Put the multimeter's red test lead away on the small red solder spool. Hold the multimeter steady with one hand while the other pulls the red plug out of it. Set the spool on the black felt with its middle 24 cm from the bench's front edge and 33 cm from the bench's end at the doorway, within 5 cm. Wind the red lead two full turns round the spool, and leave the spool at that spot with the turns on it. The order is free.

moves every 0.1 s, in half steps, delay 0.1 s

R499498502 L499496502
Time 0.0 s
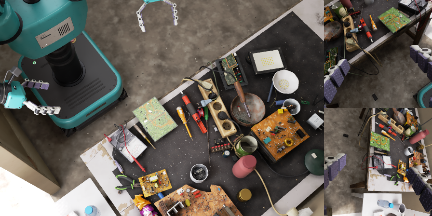C569 R420790371577562518546466418116e351702449 L509815457521562424403506479116e436702517

R499502502 L499502502
R499512502e500516497 L499512502e503516500
R499528502e501534498 L499528502e501534498
R499546502e501550498 L499546502e501550498
R499558502e501556493 L499558502e513556498
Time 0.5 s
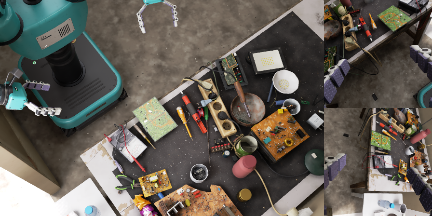C569 R420794371577562518546466418116e351704449 L509819457520562425403506479116e436704517

R499558502e502554491 L499560502e517556496
R499554502e502552494 L499554502e510554498
R499550502e501552496 L499550502e506552500
R496548502e501552498 L499546502e500552500
R497550500e500552497 L499550502e504552498
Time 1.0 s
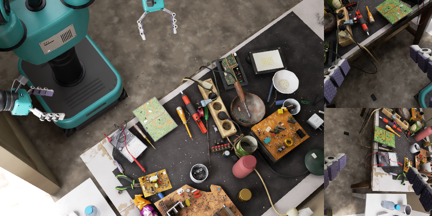C569 R420807371577562518546466418116e351716448 L509832457520562424403506479116e438716517

R499548502e500552497 L499548502e503552500
R499548502e501552498 L497550500e503552500
R499542502e500552503 L499542502e494550500
R499530502e499548507 L499530502e482544503
R499516502 L499514502
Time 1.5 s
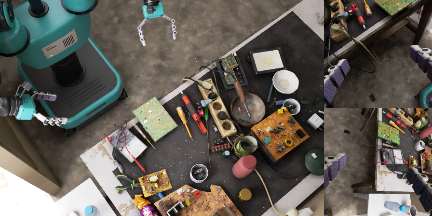C569 R420817371577562518546466418116e351727448 L509842457520562424402506479116e438727517

hold
hold
hold
hold
hold
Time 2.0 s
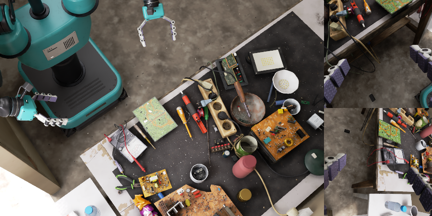C569 R420819371577562518546466418116e351730449 L509844457520562425403506479116e436731518

R522508493504514501500 L516498472504500501460
R546520484509530502500 L535498443507498504460
R564530478513540503500 L552498421509498505460
R568532476516544503500 L556498416509498505500
R566530475516544503500 L556496416510498503460
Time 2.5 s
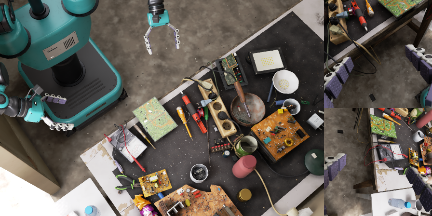C569 R428823368578562508533471410116e352731448 L516844448519566427403505478093e438731515

R566530475514544502500 L553496416510498503475
R566530475513544503500 L553496416510498503500
R566532475513544503500 L554496415509498505500
R568532476515544505500 L553496416509498505500
R568532476516544503500 L553496416510498503500
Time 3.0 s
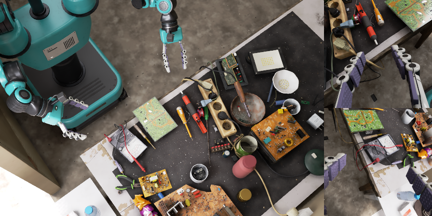C569 R442830363576564490502483402116e357732445 L528844429518573433403503477056e446734507

R566530475514544502500 L553498416510498503500
R566530475513544503500 L553496416510498503500
R565530477513544503500 L553496416509498505500
R566532478513544503500 L553496416509498505500
R565532477514544502500 L553496416510498503500
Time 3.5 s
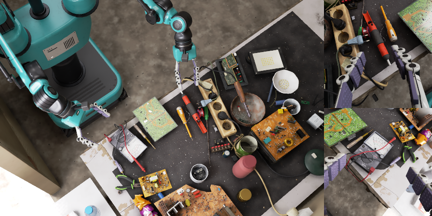C569 R457838357568569474470494405116e365734441 L540844410515578440403501476056e455740498

R562528477514542502500 L549496421510498503500
R543518484510530501500 L534496445
R519506493504516501500
hold
hold
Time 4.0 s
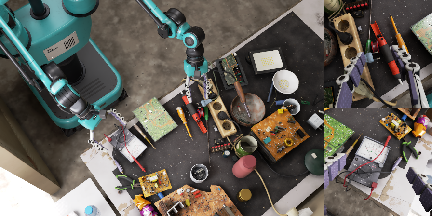C569 R468843353560572464448500414116e374738437 L548844398514582445403500476056e462748489

L497496500
R500498500
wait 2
L497494500
R497496500
hold
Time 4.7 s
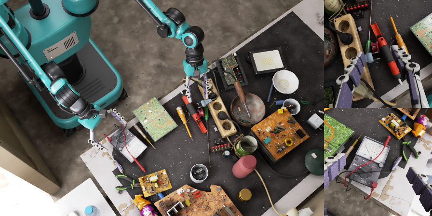C569 R467843353560572464448500414116e374738437 L548844398514582444403500475056e462748489

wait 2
L504506495500500500474
L510516488
R499496502 L516526482
L517528480
L514530480
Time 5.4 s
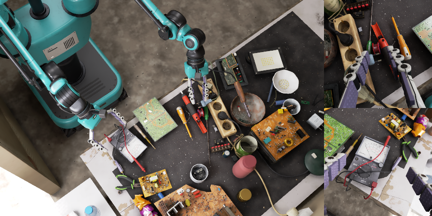C569 R467843353560572464448500414116e374738438 L550847396514582444403500475030e464750487

L511530481
L508532478
L507532477
L505532475
L504530477
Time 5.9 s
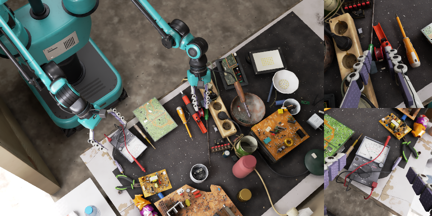C569 R467843353560572464448500414116e373738438 L553854391514582444403500475030e469756483

L503520484
hold
L498500499
hold
L497496500500500500480
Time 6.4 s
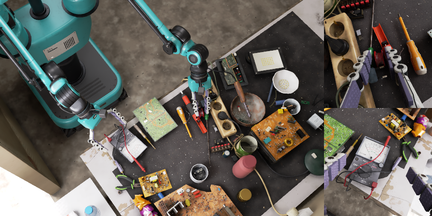C569 R467843353560572464448500414116e373738438 L554859388514582444403500475030e471759480

L497496500
hold
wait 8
L497494503
hold
hold
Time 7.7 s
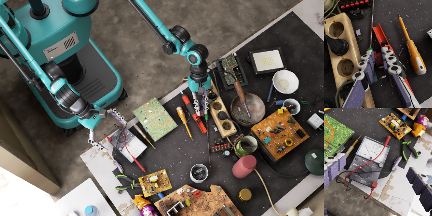C569 R467843353560572464448500414116e373738438 L553859388514582444403500475016e471759480

hold
hold
L495468509
L493442518
L489428519500504494500
L488434511499510492500
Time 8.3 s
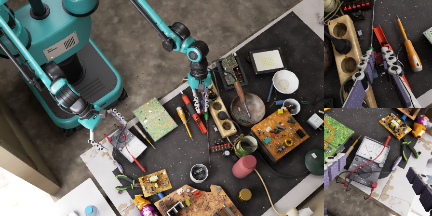C569 R468843353560572464448500414116e373738438 L553853390514582444403500475016e469757482

L484452494497518485500
L483468480497526479500
L478478471497532473500
L479484466498534472500
L477486465498534472500
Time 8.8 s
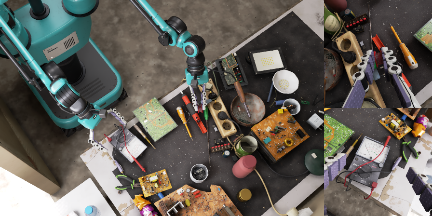C569 R467843353560572464448500414116e374738438 L549845387516579441401513492016e464752484

L479486463497534473500
L476486464495534472500
L476488464495536472500
L476490464496534471500
L479492463496534471500
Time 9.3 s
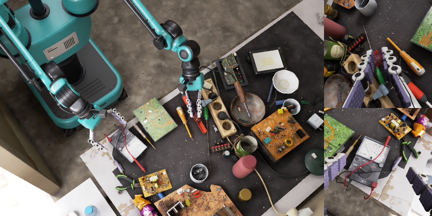C569 R467843353560572464448500414116e373738438 L545843379515574435408534517016e463751483

L479494463496534471500
L477498462496534471500
L474502462498532469500
L476504461496532468500
L476508461496532468500
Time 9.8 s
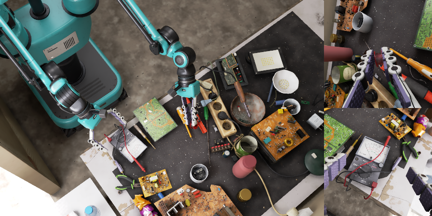C569 R467843353560572464448500414116e373738438 L540843371515569429425554537016e462753480

L476512461496532468500
L476516461496530468500
L476518461496530468500
L474520459496530468500
L474522459495530466500
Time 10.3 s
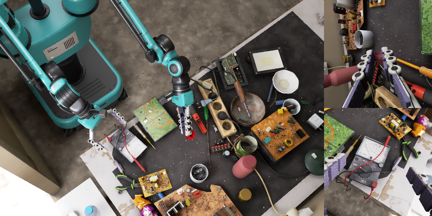C569 R467843353560572464448500414116e373738438 L535847362514564424451571550016e463756476

L474524459495530466500
L474524459495528466500
L474526462496528468500
L479528466498524472500
L484530476497518479500
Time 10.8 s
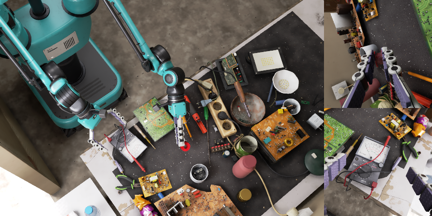C569 R467843353560572464448500414116e373738438 L530853353512558419482581555016e464762470

L487534484499512486500
L494536492
L497536497500504497510
L497524500500502500507
L499510502500500500500
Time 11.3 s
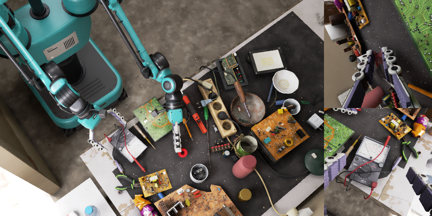C569 R467843353560572464448500414116e373738438 L528862349510556418493583555019e466768466

hold
hold
hold
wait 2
L496492517
L494486534
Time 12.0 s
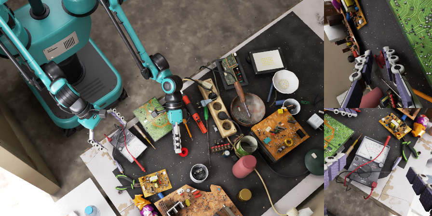C569 R467843353560572464448500414116e373738438 L528863349511556418493583556023e466769465

L492472546502498507500
L491456545504496517500
L489440538508492528500
L484432534508488536477
L469438524510484540500
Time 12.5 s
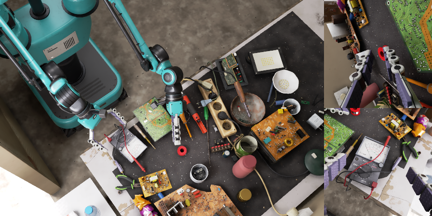C569 R467843353560572464448500414116e373738438 L527856357508559419485581557023e464761471

L451452514512484542500
L436466504513482540500
L426476500516482540500
L420480498516482540500
L419482496516482540500
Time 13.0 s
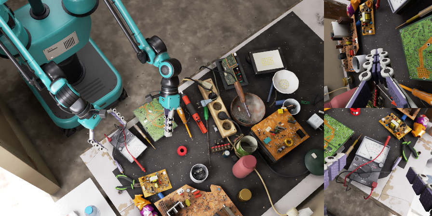C569 R467843353560572464448500414116e374738438 L517847360498567426454566560000e458753475

L419482496514482539500
L419482496514482539500
L420482498516482540500
L420480498516482540500
L420480498516482540500
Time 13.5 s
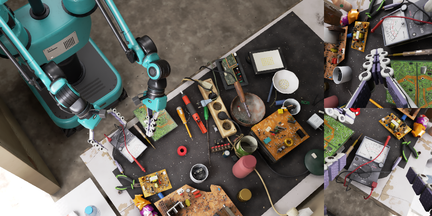C569 R467843353560572464448500414116e374738438 L499844359487573433430541558000e452749476

R496498502500500500460 L419480496514482539500
R484502510502504501460 L420484495514482539500
R470510517502510501460 L424488493513484537500
R461514522503514503500 L433502490512486532500
R458514522502514504460 L445520484509490523500
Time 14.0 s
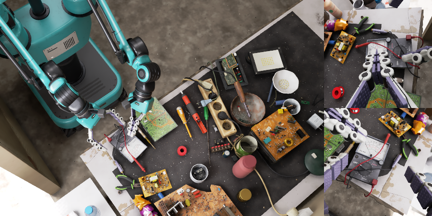C569 R465844354559572463446500416103e373737438 L482841358474575439414512550000e447747476

R458514522502514504460 L458544475504494514500
R459514523502512504472 L472558471502498507500
R470510517502510501500 L485546477
L492522488
R495498503
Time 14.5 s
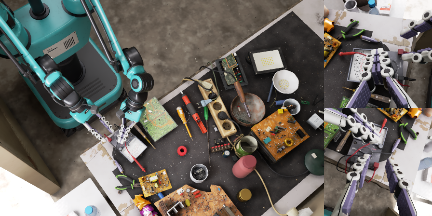C569 R457848359553574459438500421035e371736441 L473850353469574441411500546000e448752469

hold
hold
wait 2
L500498503
L503498503
hold
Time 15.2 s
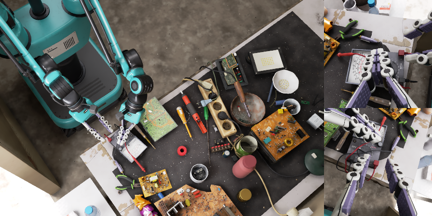C569 R456848359553574458438500422035e370736442 L473850353469574441411500546000e448752469

L502496501
L499496502
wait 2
R505514497500500500496 L499520502
R512532492 L499540502
R515544489 L499548502
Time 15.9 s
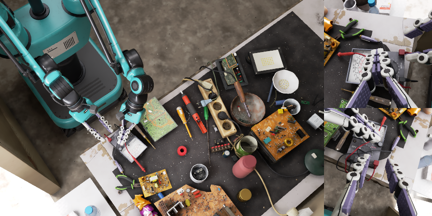C569 R456848359553574458438500422035e371736441 L473851353469574441411500546000e448753468

R513542490 L500538500
R507534495 L499528502
R503526500 L500522503
R499516502 L500516503
R500508500
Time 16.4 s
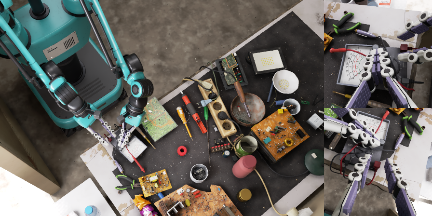C569 R459857357553574458438500422031e377741434 L473859352469574440411500546000e450757465

hold
R500498500502500501470
R500498500
hold
hold
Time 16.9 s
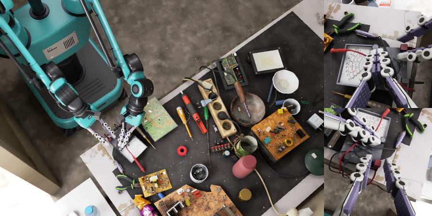C569 R458858357553574458438500422017e378741434 L473859353469573439411500546000e450757465

hold
hold
R500490500499498502500
R500482500
R500474500
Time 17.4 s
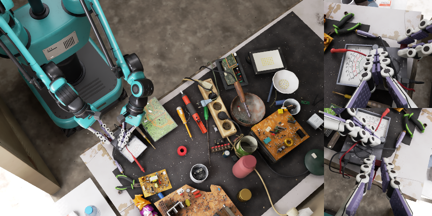C569 R458858357552574458437501422013e378741434 L473859353468573439411500546000e450757465

R500472500
R502472501
R502468501
R502464501
R500462500
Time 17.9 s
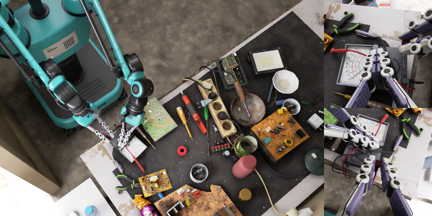C569 R458853357552575459438500422013e375739437 L473859353469573440411500546000e450757465

R500472500
hold
hold
hold
hold
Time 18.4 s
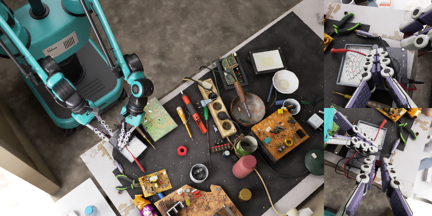C569 R458848357552574458438500422013e372737440 L473859353469573440411500546000e450757465

R497498521506494508500 L503484505
R496500541511490518500 L505454510
R494502556515486523500 L507424514
R493504554515486523500 L505412515498504496540
R492518543514488517500 L511432509492526475540
R495532527511492512500 L516458500483552452540
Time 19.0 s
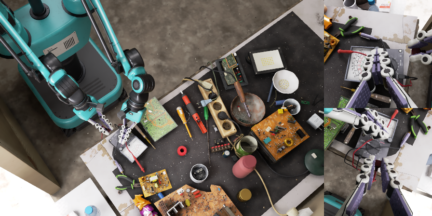C569 R458849365546583468443499418013e371736443 L474850354469574441412500547000e448752470

R498546514 L521478494481572436540
R498552509 L522484493479580432532
R499554504 L524484494480582431500
R499552502 L522484493480584431500
R499536502 L522484493482584432500
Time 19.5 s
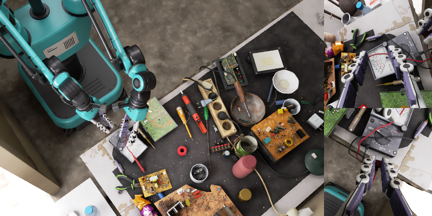C569 R457859368543586473446500416013e376738439 L479844353474579445452539579044e447750471

L523484491483586433500
L523486491485586435500
L522486490486588436500
L522486490489590436500
L522488490491590437500
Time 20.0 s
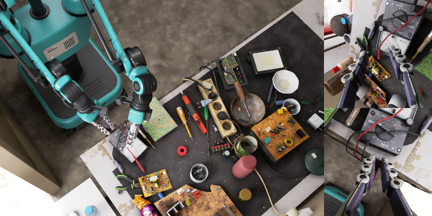C569 R457864368543586473446500416012e379741436 L484841351481584450531554578044e447751470

L520488488492590438500
L522490487493592441500
L520490486496594444500
L520492483498594443500
L518494482498594443500
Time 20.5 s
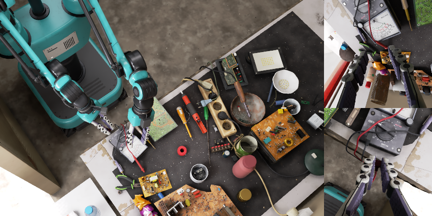C569 R457864368543586473446500416012e379741436 L489839348488589456591527531044e447754466

L517496480499594446500
L515498479500596448500
L511502478502598449500
L507506477503598450500
L501508477505598451500
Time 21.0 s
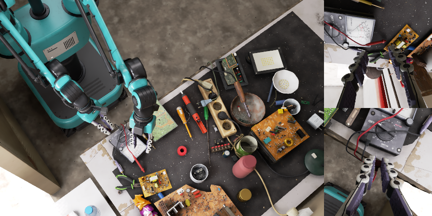C569 R457864368543586473446500416012e379741436 L493839343495593462591489460044e448760461

L500510479508598451500
L496512480509598452500
L493514481511600457500
L492514482512600458500
L493514484514600459500
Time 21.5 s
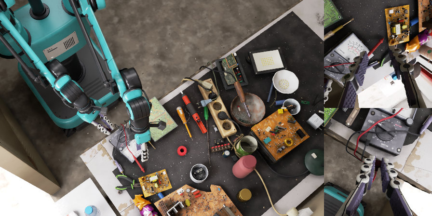C569 R457864368543586473446500416012e379741436 L493842338503595469532469410044e447766455

L490516484515602461500
L487516484517602462500
L488516487518602463500
L488516487520602464500
L488514487520596467500
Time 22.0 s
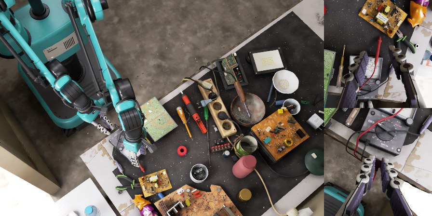C569 R457864368543586473446500416012e379741436 L491846334510596476452483414044e445773450

L491510492514568478500
hold
hold
L500496503500502500500
hold
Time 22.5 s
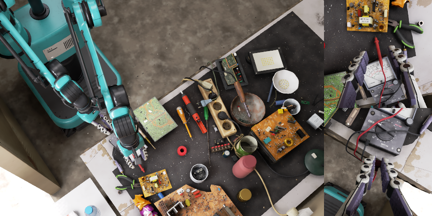C569 R457864368543586473446500416012e379741436 L489849333514597479418500443044e444777447

hold
L504520498502496501488
L507544495503492503500
L509558492503492503500
L508556494502494501500
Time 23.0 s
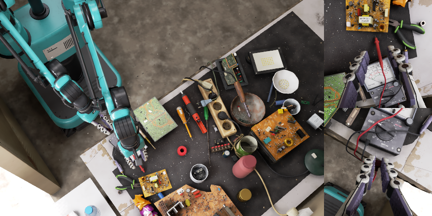C569 R457864368543586473446500416012e379741436 L490852332514597480419500442033e445780445

L507548495502496501500
L504542495
L503528497
L501512498
hold
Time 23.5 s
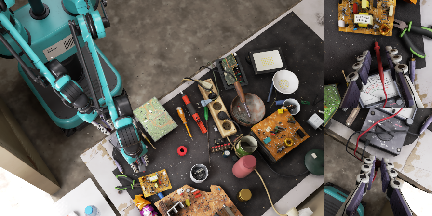C569 R457864368543586473446500416012e378741436 L491863330514597482421500439032e446789442

L500496503498500499468
hold
hold
L499496502500500500500
hold
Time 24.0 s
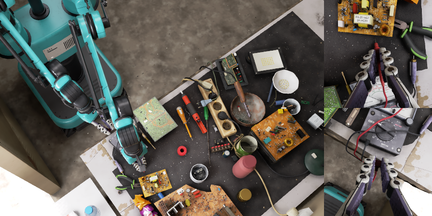C569 R457864368543586473446500416012e378741436 L491864330514597482421500439007e446789442

hold
L495464509
L491434513
L487410518499500502500
L485408521496498505500
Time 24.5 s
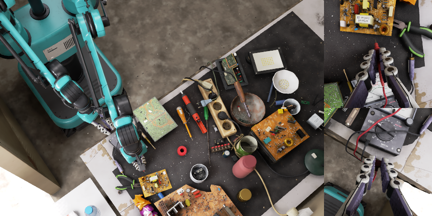C569 R457864368543586473446500416012e379741436 L491859331514597482421500439007e445786443

L485412524491496513500
L484416528486494520500
L481420534482492527500
L479422537478490531500
L477426539476490537500
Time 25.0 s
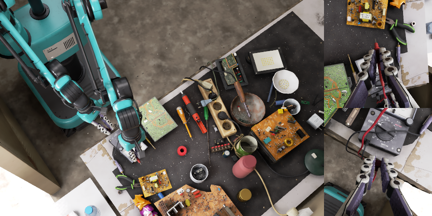C569 R457864368543586473446500416012e379741436 L487841336505597475423488437007e445770451

L477426536475490539500
L479422534475488539500
L480418533476488537500
L480410533474488536500
L484402531474490536500
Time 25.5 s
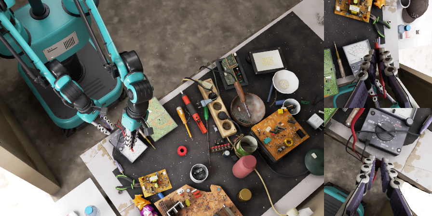C569 R457864368543586473446500416012e379741436 L482825343482589457437456436007e446754466

L485394530473490538500
L486386525475490539500
L488378524475488539500
L487372521474488536500
L490368521474488536500
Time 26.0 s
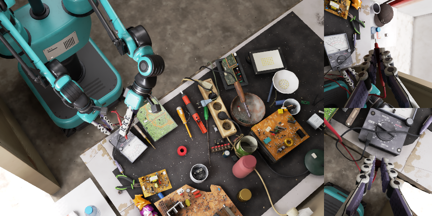C569 R457864368543586473446500416012e379741436 L479802349464571440458430442007e445745478

R499496502500500500521 L490366521473490538500
L492366519473490538500
L492372519474490536500
L492410512484492525500
L495452506491496513500
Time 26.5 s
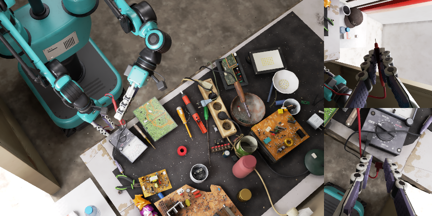C569 R457864368543586473446500416034e379741436 L478774353454547425484412455007e443739487

hold
R498496499 L502496504
R493482496 L509498526
R487468491 L515496550
R482458490 L517496567
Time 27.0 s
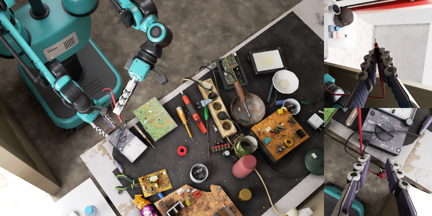C569 R457863368543586473446500416034e378740436 L478768355452541422490410458007e442738490

R481454489 L511496573
R480454486 L497496571
R480456486 L481496571
R487470491 L463494571
L450492571
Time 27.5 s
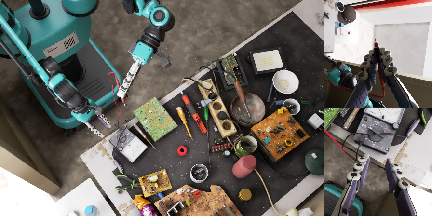C569 R453854365542587473447500415034e372737440 L479768370453541422490410458007e437734499

R497494500 L446492569
L446492569
L447492568
L450488565
L459476554
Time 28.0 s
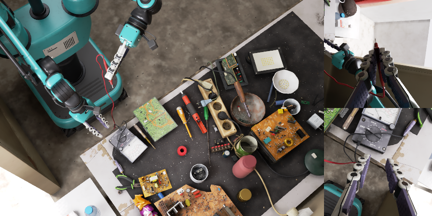C569 R452852364543586473446500416034e371736441 L468767385453541422490410458007e426729513

L471460541
L486444525
L498432514
L505424507
L507426504
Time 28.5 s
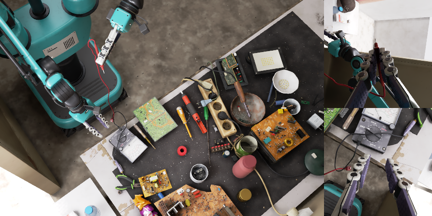C569 R452852364543586473446500416034e371736441 L463759393453542423489410458007e419729520

L506446502
hold
hold
hold
hold
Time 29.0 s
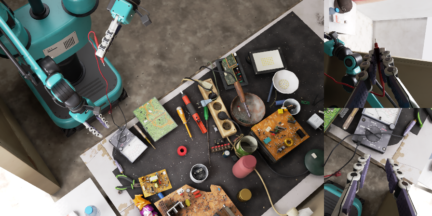C569 R452853364543586473446500416034e371736441 L464749393452542422490410458007e419729519

R499496502
hold
R499494502 L496498502
hold
hold
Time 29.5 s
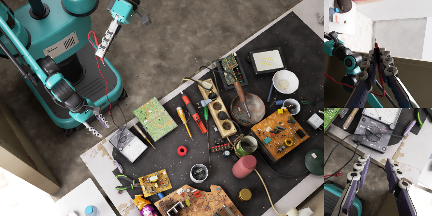C569 R452852364543586473446500416034e371736441 L464749393452541422490410458007e419729519

hold
hold
L503522505500492500500
L509548511500484500500
L514566515500478500500
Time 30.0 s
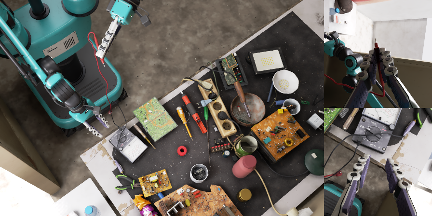C569 R452852364543586473446500416034e371736441 L464751394454541421491410458007e419729520

L517568517500476500500
L520562520500470500500
R499498502 L523554522500466500500
L525548526501462498500
L525544529501458498500
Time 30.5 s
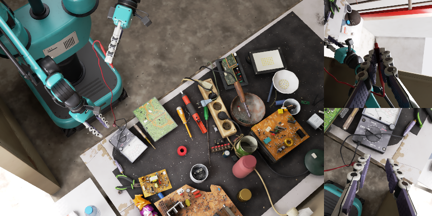C569 R452852364543586473446500416034e371736441 L469766397471540413500409458007e412729527

L526542531501456498500
L526538528501458498500
L517524520500472500500
L508510509500486500500
hold
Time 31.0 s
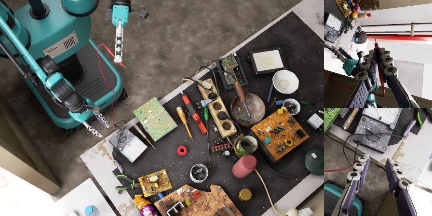C569 R452852365543586473446500416034e371736441 L474774402496541409512410459007e403731536

hold
hold
hold
hold
hold
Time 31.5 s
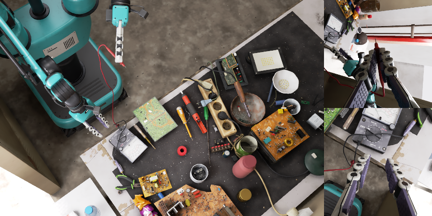C569 R452852364543586473446500416034e371736441 L474774402497541409512410459007e403731536

hold
hold
hold
hold
hold
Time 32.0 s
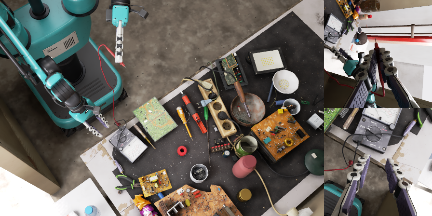C569 R452852364543586473446500416034e371736441 L474774402497541409512410459007e403731536

hold
hold
hold
hold
L497492473500504500500
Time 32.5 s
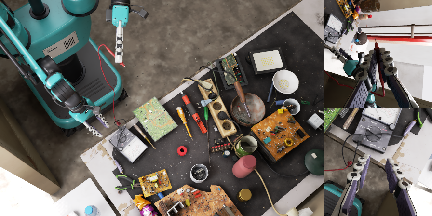C569 R452852364543586473446500416034e371736441 L474774402497541409512410459007e403731536

L496488444500508500500
L497484421500510500500
L496484415500510500500
L494480421500510500500
L493476431500510500500
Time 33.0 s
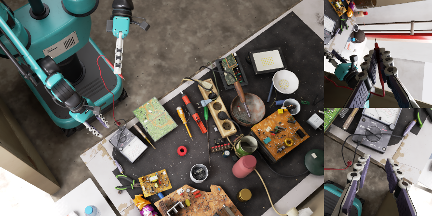C569 R452852364543586473446500416034e371736441 L474772389492542409510410458007e411729529

L493464452498510499500
L494452474498508499500
L494442492497506500500
L493438499499506502500
L494438500
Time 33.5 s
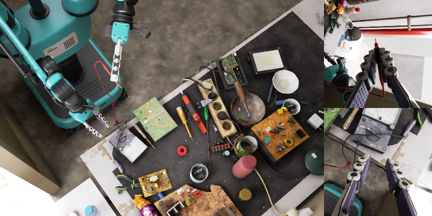C569 R452852364543586473446500416034e371736441 L473764381486541410507410457007e416729523

L494438500500504500500
L496436502500506500500
L495434503498508499500
L495430503497510500500
L495426506497512500500
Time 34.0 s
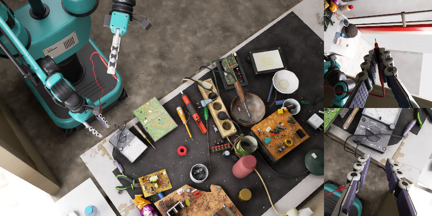C569 R452852364543586473446500416034e371736441 L472750381482542411505410457007e417729522

L495418509499518502500
L495412512499524502500
L495408512500526500500
L494412513499526502500
L495436509497518500500
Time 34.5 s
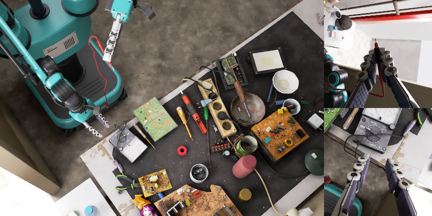C569 R452852364543586473446500416034e371736441 L471733382469542415498410456007e422729516

L496466507497510500500
hold
hold
hold
hold
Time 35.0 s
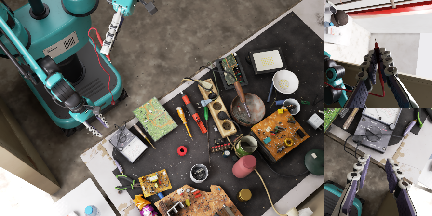C569 R452852365543586473446500416034e371736441 L471727383464541416496410458007e426729512

hold
hold
hold
hold
hold
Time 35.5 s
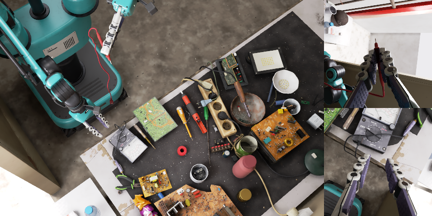C569 R452852364543586473446500416034e371736441 L471727383464541416496410458007e426729512

hold
hold
hold
hold
hold
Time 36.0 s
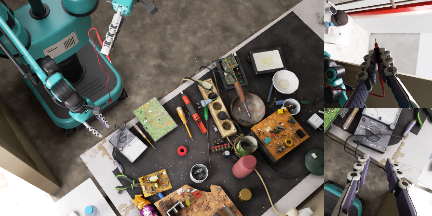C569 R452852364543586473446500416034e371736441 L471727383464541416496410458007e426729512

hold
hold
hold
hold
hold
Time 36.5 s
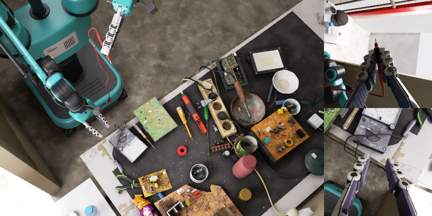C569 R452852364543586473446500416034e371736441 L471727383464541416496410458007e426729512

hold
hold
hold
hold
hold
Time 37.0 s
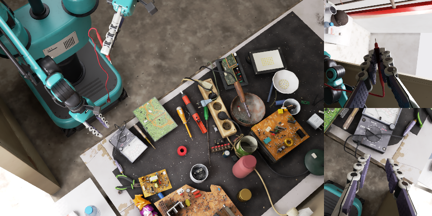C569 R452852364543586473446500416034e371736441 L471727383464541416496410458007e426729512

hold
L532496509500508500500
R503492497500500500531 L565490513500518500500
R525468477500496500500 L588474504500522500500
R552442455498490499500 L587460490500522500500
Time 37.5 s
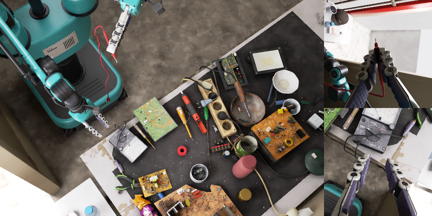C569 R452852364543586473447500416035e371736441 L478726384459541419493410458007e430730509

R571428442498486499500 L557466488
R582434444498486496500
R595454457498486496500 L503490500499502502500
R607478470497484495500
R620502479497484495500
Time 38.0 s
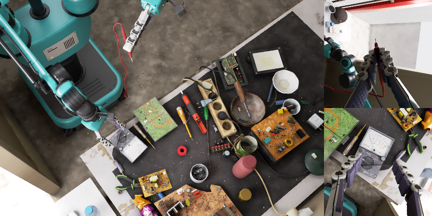C569 R469840353546586477455501411065e375739437 L487721383452541422490410458007e446737496

R626516484498484496500
R630522490498484496500
R629524494498484496500 L496496505
R630526496497482495500
R630526493497482495500
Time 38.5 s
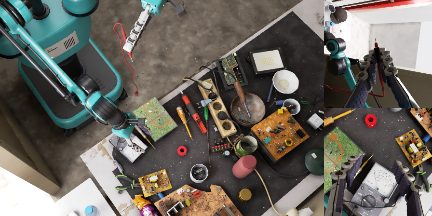C569 R497844350550585483467500406065e390751428 L487721383452541422490410458007e447738495

R630524493497484495500
R623524492500484494500 L497498500
R585516496
R541506498
R510498501
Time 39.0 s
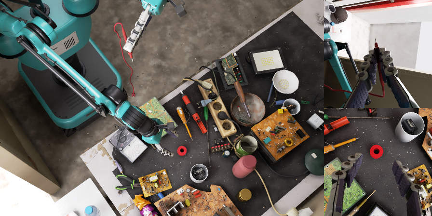C569 R522850348554584488477501403065e406770421 L488722383452541422490410458007e446737496

hold
R499496502498500499500
hold
hold
hold
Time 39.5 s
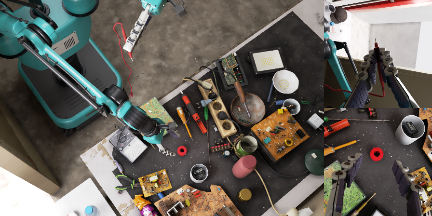C569 R523850349554583487477500403065e407771420 L488722383452541423490410458007e446737496

hold
R496496499 L494496500
R497496497
hold
hold
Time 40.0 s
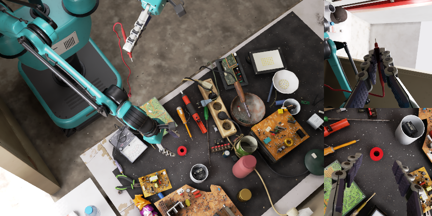C569 R523850348554583487477500403065e406771420 L487721383452541423490410458007e446737496

R497496500
hold
hold
hold
hold
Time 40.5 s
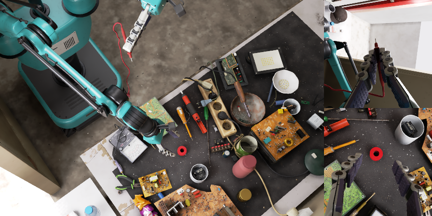C569 R523850348554583487477500403065e406771420 L487721383452541423490410458007e446737496

R508514499502500501492
R520532498500500503500
R531544498502500504500 L497496500
R531546498500500506500
R527540497
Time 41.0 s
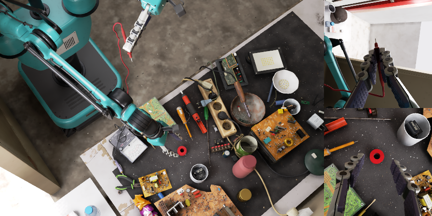C569 R527855348553584488477500403057e409777419 L487721383452541422490410458007e446737496

R521532497
R518528497
R514524499
R508516499
hold
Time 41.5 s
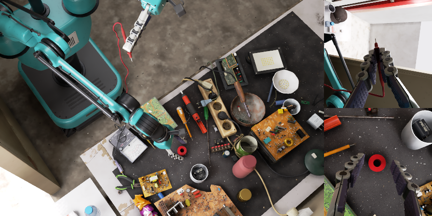C569 R532863347551585488477500403057e414788417 L487721383452541422490410458007e446737496

hold
R497496500500500500469
hold
hold
hold
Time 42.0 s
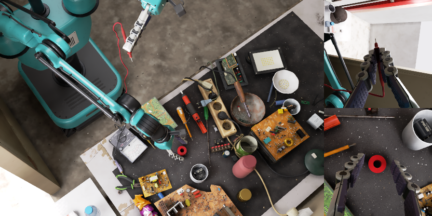C569 R532864347551585488477500403057e414789417 L487721383452541422490410458007e446737496

hold
R499494502
hold
hold
hold
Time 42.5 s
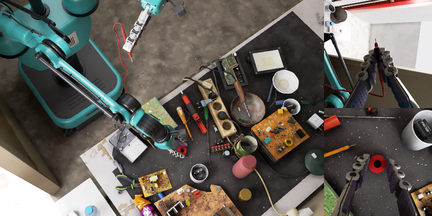C569 R532864347551585488477500403035e414789417 L487721383452541423490410458007e446737496

R497496500
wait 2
R497464500
R494430500501500498500
R483406504505502494500
R469402508510506485500
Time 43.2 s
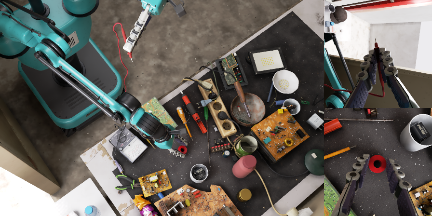C569 R532859347551585488477500403035e414788417 L487721383452541423490410458007e446737496

R453404512518510476500
R437404515523512470500
R428404517527512468500
R426406519529514467500
R426406519530514465500
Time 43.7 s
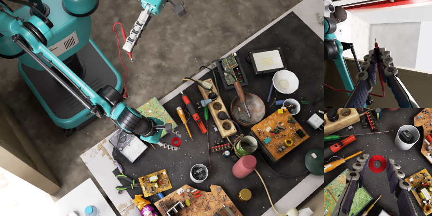C569 R522839349564576495472517405035e402766420 L487721383452541423490410458007e446737496

R425406517530514465500
R425406517530514465500
R426406519530514465500
R428406520530514465500
R429404521527514465500
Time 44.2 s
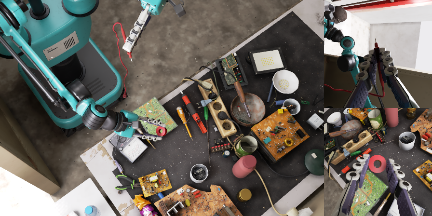C569 R506819353582558501470544416035e385749426 L487721383452541423490410458007e446737495

R431402525527514465500
R433400527527514465500
R436398529530514465500
R439396532530514465500
R440394536530514465500
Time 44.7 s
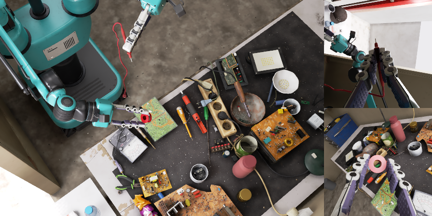C569 R491798358594534501476568431035e371738436 L487721383452541423490410458007e446737495

R443392538528514464500
R446388541528514464500
R448388542528514464500
R448386545528514464500
R450386546528514464500
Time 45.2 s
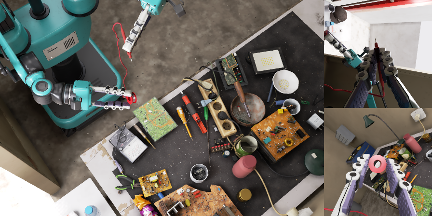C569 R479775366599510495489586450035e359731450 L487721383452541423490410458007e447738495

R450384546528514464500
R451384548528514464500
R450384549528514464500
R450386549527514462500
R448386548527514462500
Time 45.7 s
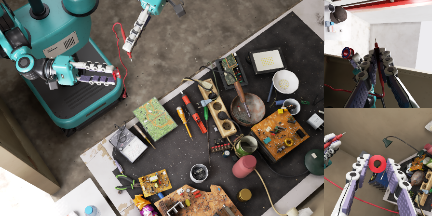C569 R468750376598486483508595470035e345729469 L487721383452541423490410458007e447738495

R452392543527514465500
R466424531519510474500
R483460517
hold
hold
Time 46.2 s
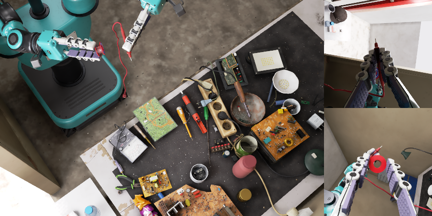C569 R459732384591470471526595484035e334731482 L487721383452541422490410458007e447738495

hold
hold
hold
R499496504
R499496504
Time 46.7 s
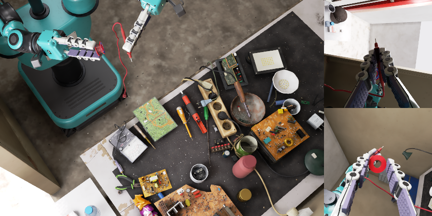C569 R460732384591469471527595484035e334731482 L487721383452541423490410458007e447738495

hold
hold
hold
L472502487
L447508470
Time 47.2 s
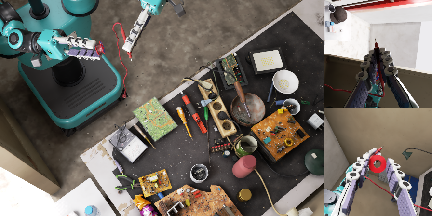C569 R460731384591469471527595484035e333731482 L487721383452541422490410458007e447738495

R497496503 L427514459
L429516457
L446520462
R499496502 L465524467
L481528476
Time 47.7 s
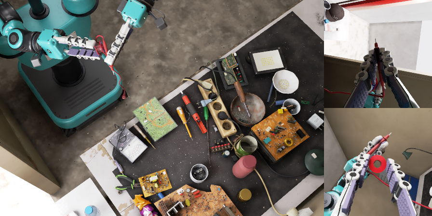C569 R460731385591469471527595484035e333731483 L474725374452541423490410458007e439735497

R499498502 L492530482
R499504502 L500534482
R499510504 L505536475
R500516503 L510540467
R500522503 L513542461
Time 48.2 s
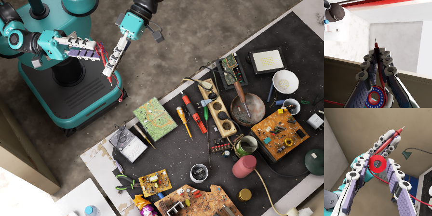C569 R460733385591469471527595484035e334731482 L473733368452541423490410458007e438735497

R500534503 L516548456501494496500
R500550506 L520556452502488494500
R501570508 L527566447508480491500
R503584508 L535574441509474489500
R503586508 L540574432512468486500
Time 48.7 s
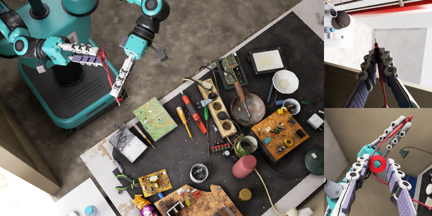C569 R460744385590469471528595484035e336730479 L478746358459545420490411455007e440737492

R505580507 L542566423513464485500
R503566508 L546552413514460483500
R503554508 L548544404514460483500
R503540505 L549546405511464484500
R502528504 L546558413509470487500
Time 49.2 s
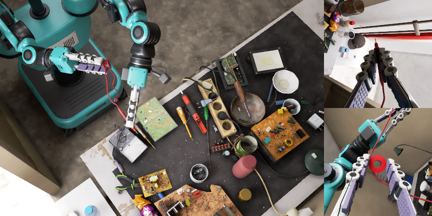C569 R461760386590469471528595484035e342729472 L488760339486556418494417444007e442741483

R499510504 L543582434505480491500
R495496503 L538604456
R493488502 L531618482
R493484502 L528624501
R493484502 L523626520
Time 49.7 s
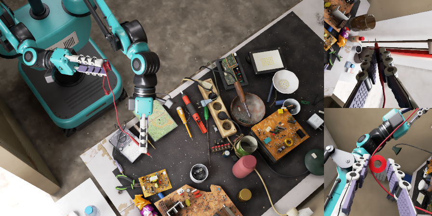C569 R461762386591470471527595484035e344729470 L497781327498558419497419442007e445749472

R492484501 L518624534
R492484501 L511620552
R493486499 L505612568
R494488500 L499602584
R494490500 L495592595
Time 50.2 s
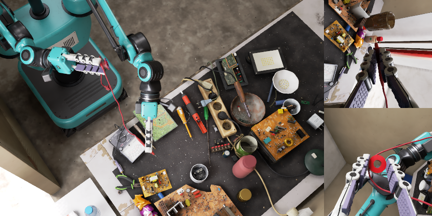C569 R460759386591470471527595484035e342729473 L500808336498558419497419442007e446747475

L490584604
R496494502 L489574612
R496496502 L486564617
R496498502 L483554622
R496500502 L477544625
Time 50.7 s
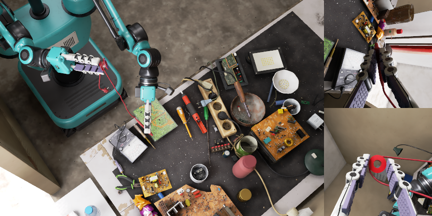C569 R459759386591469471527595484035e341729473 L498826360498558419497419442007e444741484

R496502502 L475534628
R497502503 L470522630
L469510631
R499500502 L465496630
R499502502 L460482629
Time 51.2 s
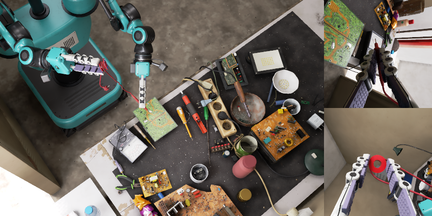C569 R459760386591469471527595484035e342729473 L492832388499558419497419442007e439735497

R499504502 L457472627
R500506503 L457462624
R502506501 L455452620
R502508501 L454444616
R502512501 L452434612
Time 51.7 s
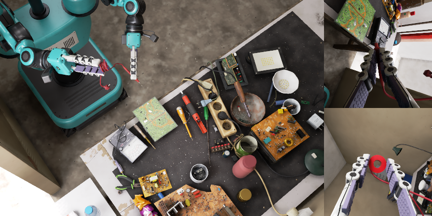C569 R459761386591469471527595484035e343729471 L483826415498559419497419441007e423729516

R502514504 L452426606
R503518503 L451414597
R503518503 L453406589
R503522503 L454396579
R503524503 L454388569
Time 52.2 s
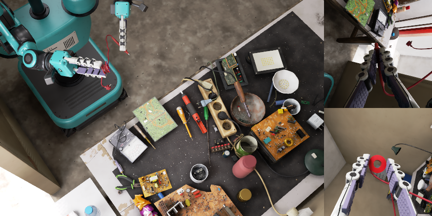C569 R460766386591469471528595484035e346729468 L473809437499559420497420441007e392734536

R506526502 L456380554
R506526502 L456372542
R507528504 L459366523
R507528504 L464364508
R507530504 L468362491
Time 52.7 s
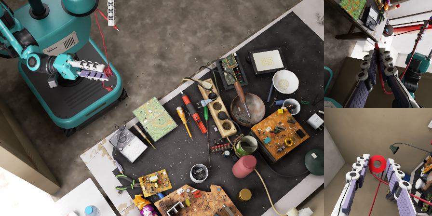C569 R461772387591469471528595484035e351729463 L464784446499560420497420440007e370746544

R507528504 L474362475
R505528504 L480366456
R505526504 L484372442
R505524504 L490378428
R506522502 L496386418
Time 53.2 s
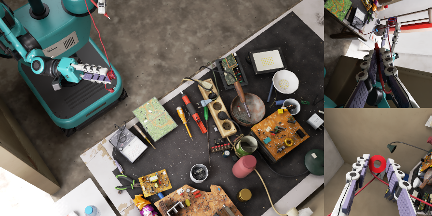C569 R463779387591469471527595484035e356730457 L460756438498560420497420440007e376744549

R504520501 L504396406
R503518503 L511406398
R503516503 L517416391
R503512503 L521426386
R502510501 L523438380
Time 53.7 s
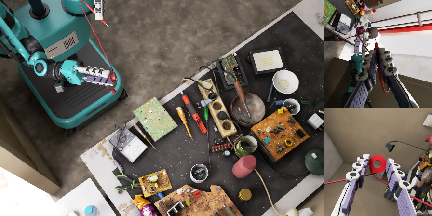C569 R464784387591469471527595484035e361731452 L463737417498560420497420440007e397734544

R500508503 L527448376
R500506503 L530460376
L533468373
L535480372
L537490371
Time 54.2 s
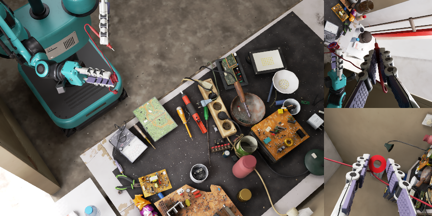C569 R464786387591469471527595484035e363732450 L470728390498560420497420440007e415729524

R499496502 L540502373
R499494502 L540510373
R496490502 L542522378
R496486502 L540532379
R496484502 L541544385
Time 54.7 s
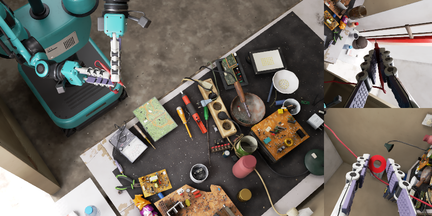C569 R464785387591470471527595484035e363732451 L479731362498559420497420441007e430732499

R496482502 L541556390
R494478500 L543568397
R493478502 L538572409
R496482502 L528552440
hold
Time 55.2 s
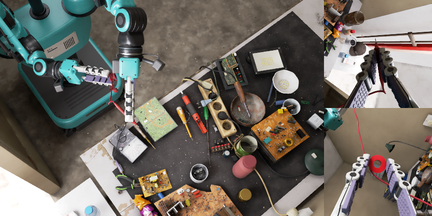C569 R464782387591470471527595484035e359730454 L488745338498559419497419441007e442744477

R497494503 L503504497
hold
hold
hold
L499496502
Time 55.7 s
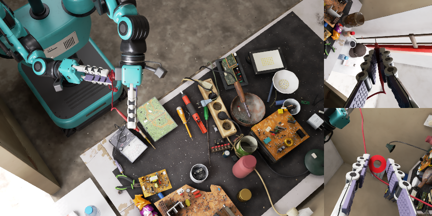C569 R463781387591469471527595484035e359730455 L489747337498559419497419441007e443746474

hold
R500498500
hold
hold
hold
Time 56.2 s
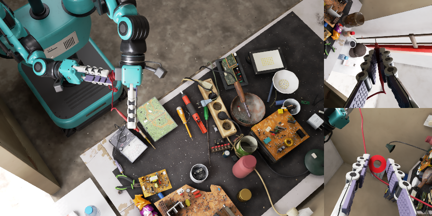C569 R463781387591469471527595484035e359730454 L489747336498559419497419441007e443747474

hold
R497486503 L513532479
R496478502 L525570458
R493470499 L531604448
R493468499 L531616458
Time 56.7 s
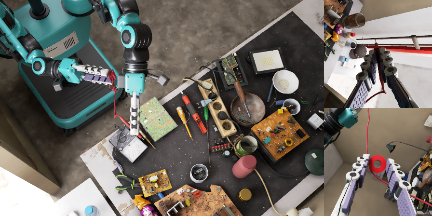C569 R463779387591470471527595484035e358730456 L491754332498559419497419441007e444748472

R492466501 L524620478
R490464502 L520622498
R490464502 L516624519
R492466501 L511622536
R492468501 L507614556
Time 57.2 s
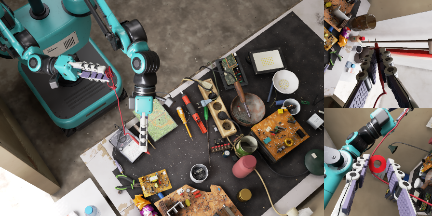C569 R462773386591470471527595484035e351729462 L497782329498558419497419442007e445748473

R493470502 L503606571
R493472502 L498596585
R494474500 L492588596
R494476500 L488576606
R494480500 L482564613
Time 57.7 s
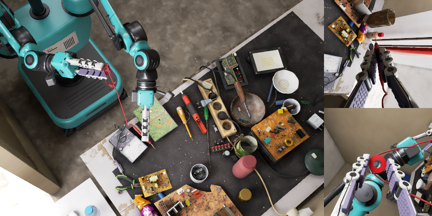C569 R460767386591470471527595484035e347729467 L497804346498558419497419442007e442741483

R494482500 L478552618
R496486502 L474540623
R497488500 L471528626
L467516627
L466504629
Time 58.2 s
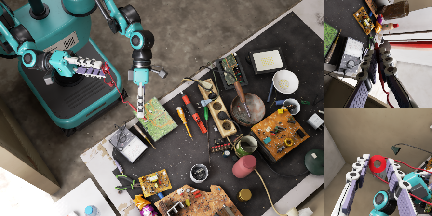C569 R460765386591469471527595484035e345729469 L492815372499558419497419442007e436734497

L462494628
R499500502 L462480625
R500504503 L458470622
R500508503 L457454618
R502510504 L455444614
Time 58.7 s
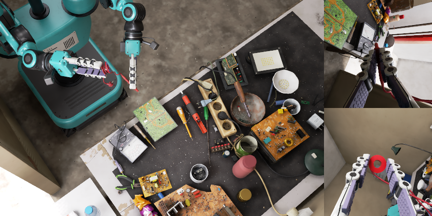C569 R460765386591469471527595484035e345729468 L484813399498559419497419441007e422729516

R503512503 L454430606
R503516503 L453418594
R503518503 L455402580
R503522503 L456392567
R506524502 L458380549
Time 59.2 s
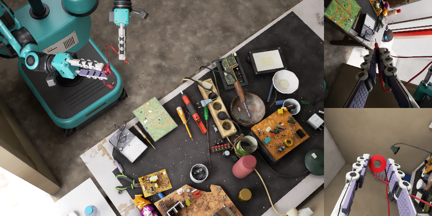C569 R461769386591469471528595484035e348729465 L474797420499559420497420441007e399732537

R506528502 L463372528
R506528502 L469368502499502502500
R506528502 L474368481
R506526502 L484372457
R506524502 L492378438
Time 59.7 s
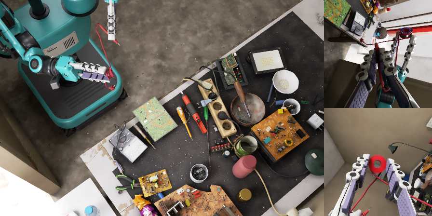C569 R462776387591469471527595484035e354729460 L467771423498560420497420440007e389737546

R505522504 L502390418
R505518504 L508404404
R503514503 L516420392
R502510501 L521434386499502502500
R502508501 L525452379499506507500
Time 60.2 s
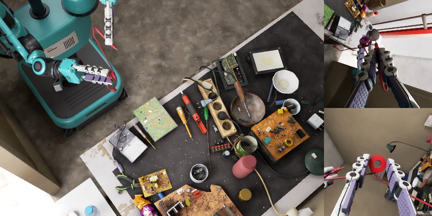C569 R463781387591469471527595484035e358730455 L469751404498560420497420440007e403731538

L526470375501510511500
L529488374501512514500
R499496502 L531502374504514514500
R496492502 L530518378505516515500
R496488502 L532534383505516515500
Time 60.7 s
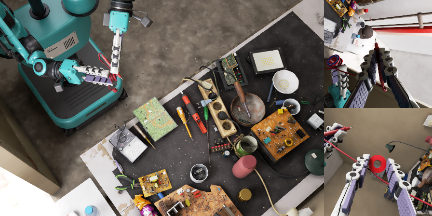C569 R464782387591469471527595484035e359730454 L476747376486561422499421438007e422729514

R496484502 L530552388504516517500
R496482502 L526568399504516517500
R493478502 L520584412506516518500
R492474501 L513598427506516518500
R492470501 L503610447506518518500
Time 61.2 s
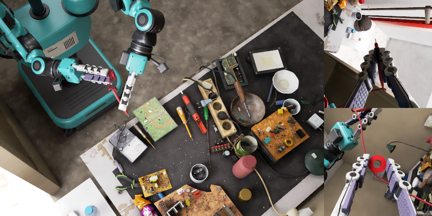C569 R463779387591470471527595484035e357730457 L482762353468562428501424435007e440738488

R492468501 L490618468506518518500
R493470502 L477620493507518516500
R493470502 L464618517508516515500
R493472502 L461608546505510510500
R493472502 L463596571
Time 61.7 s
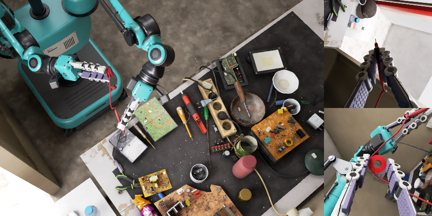C569 R462773386591470471527595484035e351729462 L478788349452559435502427432007e448746478

R493476502 L471576596
R493482502 L477558604
R496488502 L485532579
hold
L497502513
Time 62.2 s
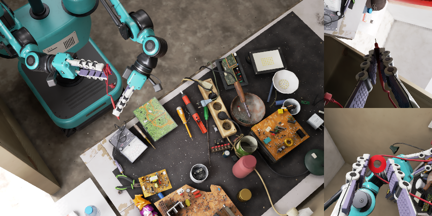C569 R461769386591469471527595484035e348729465 L473802367451558436503427432007e442738489

hold
hold
hold
hold
L502496501
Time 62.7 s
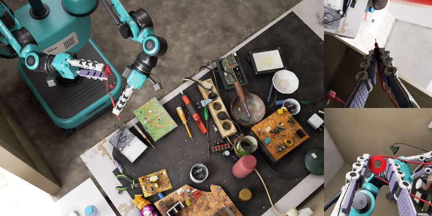C569 R461769386591469471527595484035e348729465 L473803367450559436502428431007e442738490

L503496503
R497496503
hold
L499496502
hold
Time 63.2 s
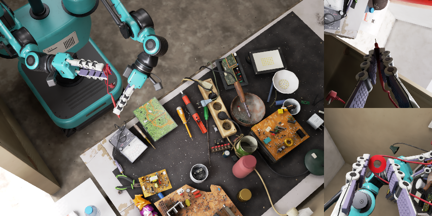C569 R461769386591469471527595484035e348729465 L473803367450559436502427431007e442738490

hold
L499496502500500500533
R499496502
hold
hold
R499496502
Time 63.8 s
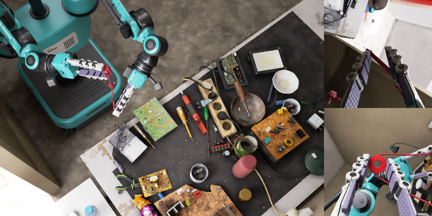C569 R461769386591469471527595484035e348729465 L473803367450559436502428431040e442738490

hold
hold
hold
L509498505
L529498509
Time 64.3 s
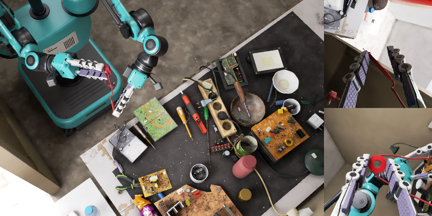C569 R461769386591469471527595484035e348729465 L473803367450559436502428431040e442738490

R502508486 L548498515
R506526456 L558498518
R510544424 L561496524500500500540
R511554410 L562492529
R511558407499502502500 L563484543
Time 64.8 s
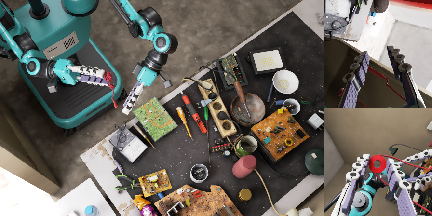C569 R462773380591469471527595484035e354729458 L483803370450559436502427431041e446740489

R511556410 L566476559
R511556410500502503500 L568470571
R511556407 L571466580
R511556407500502503500 L570464584
R511556407 L571462587
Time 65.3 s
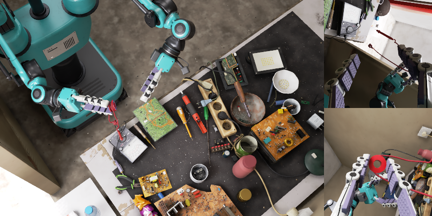C569 R464786360591469471527595484035e367737436 L498798383451559436502427431080e450740492

R511556407 L555468571
R510556408502504501500 L532478543
R511556407
R510556408 L500496503
R511556410
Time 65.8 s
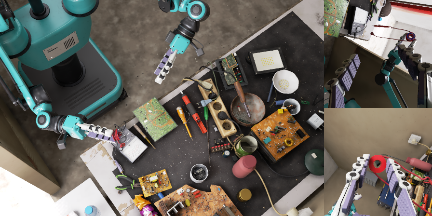C569 R467799339590470469526595483035e375749418 L508793395450559436502427431080e453740497

R512556413499502502500
R510554427 L499496502
R508550451499502504500
R508546478500502506500
R513542498499502507500
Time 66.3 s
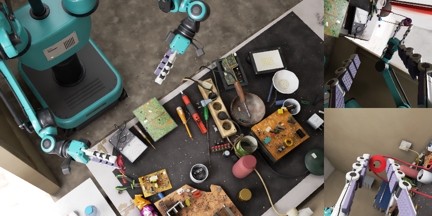C569 R470812321590471469525595483035e379763405 L509793395450559436502428431080e453740497

R523536510499500507500
R535530517498500509500
R546522523498500509500
R555516528497500510500
R559514529498500511500
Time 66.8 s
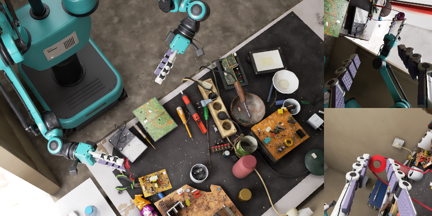C569 R476821323592476469519596482035e383767404 L508793395450559436502428431080e453740497

R562514532497500513500
R562516532495500515500
R563520531496500517500
R563524531494500519500
R563526531494500519500
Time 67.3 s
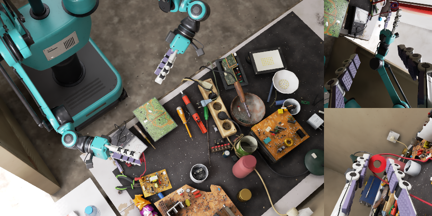C569 R490825329594484469509597479035e389767407 L508793395450559436502428431080e453740497

R562530532492500522500
R561532531489498525500
R558536528485498527500
R556538527482498527500
R552538526479496527500
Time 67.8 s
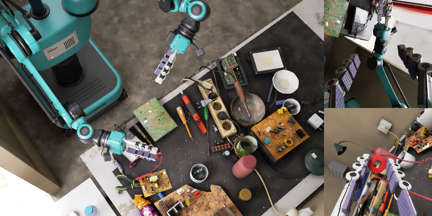C569 R504833335595498470493596472035e394768411 L509793395450559436502428431080e453740497

R547536525475494529500
R541534519473492532500
R540534518470492532500
R535534517470490532500
R533532517470488532500
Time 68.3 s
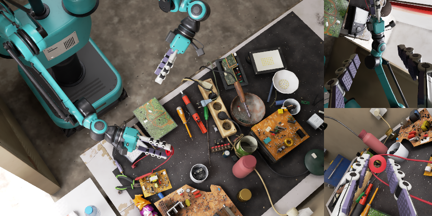C569 R514842340595514473474585454035e399769414 L509793395450559436502428431080e453740497

R530530515470486532500
R526530512471484531500
R524530512470484529500
R522528511471482528500
R521528510471482531500
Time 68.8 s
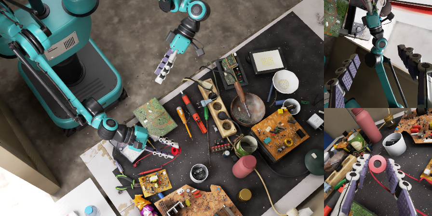C569 R521849343592531478463564433035e402771415 L509793395450559436502428431080e453740497

R519526508473480532500
R519526508476480532500
R516524509477480533500
R516524509479482534500
R515522507480482536500
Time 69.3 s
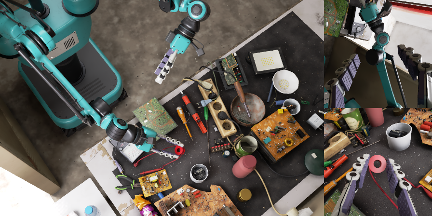C569 R526856345586548483461540417035e404774415 L509793395450559436502428431080e453740497

R513520506482482537500
R512516505483482538500
R512514505483484538500
R509508505485484539500
R507506504486484541500
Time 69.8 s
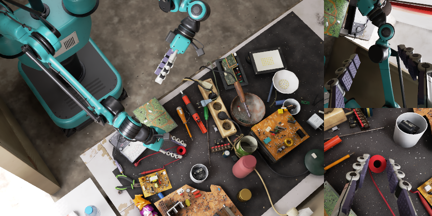C569 R530861346571569486466517408035e408778417 L509793395450559436502428431080e453740497

R509504505486484541500
R507504504490488533500
hold
R499498502496498507500
hold
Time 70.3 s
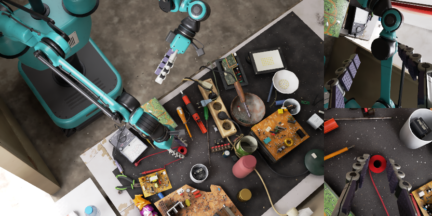C569 R532863347552585486473501404035e414788418 L509793395450559436502428431080e453740497

hold
hold
R498496499501500498515
hold
hold
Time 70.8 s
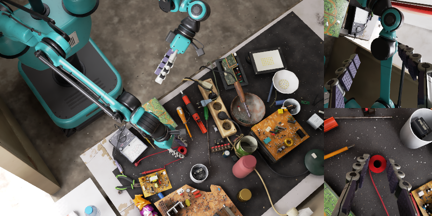C569 R532863347551585485473500404035e414788418 L509793395450559436502428431080e453740497

R497496500500500500500
hold
hold
R495490503
R488480505
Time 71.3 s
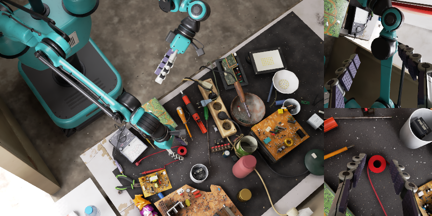C569 R532863347551585486473500404051e414788418 L509793395450559436502428431080e453740497

R482468506500500500530
R478456505
R476444506
R476430506
R475420508
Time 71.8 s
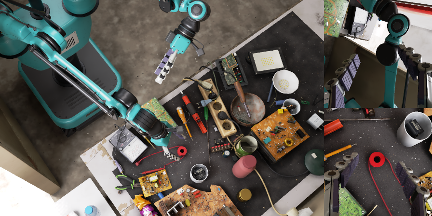C569 R528856348551585486473500404081e412781419 L509793395450559436502428431080e453740497

R475416508
R478430507
R485456505
hold
hold
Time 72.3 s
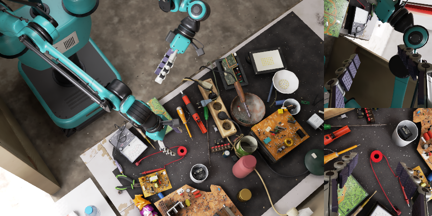C569 R524842349551585486473500404081e407771422 L509793395450559436502427431080e453740497

hold
hold
R497496500
hold
R497496497
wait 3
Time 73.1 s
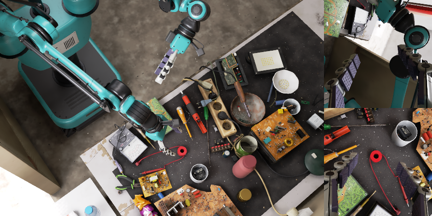C569 R524842349551585486473500404081e407771422 L509793395450559436502428431080e453740497

hold
hold
hold
hold
hold
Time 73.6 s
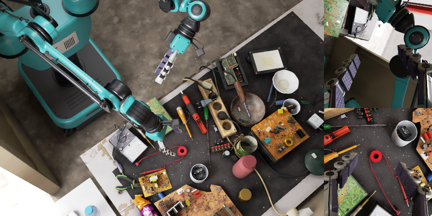C569 R524842349551585486473500404081e407771422 L509793395450559436502428431080e453740497

hold
hold
hold
hold
hold
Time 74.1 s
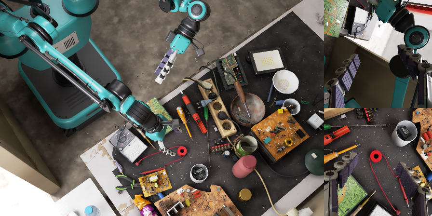C569 R524842349551585486473500404081e407771422 L509793395450559436502428431080e453740497

done
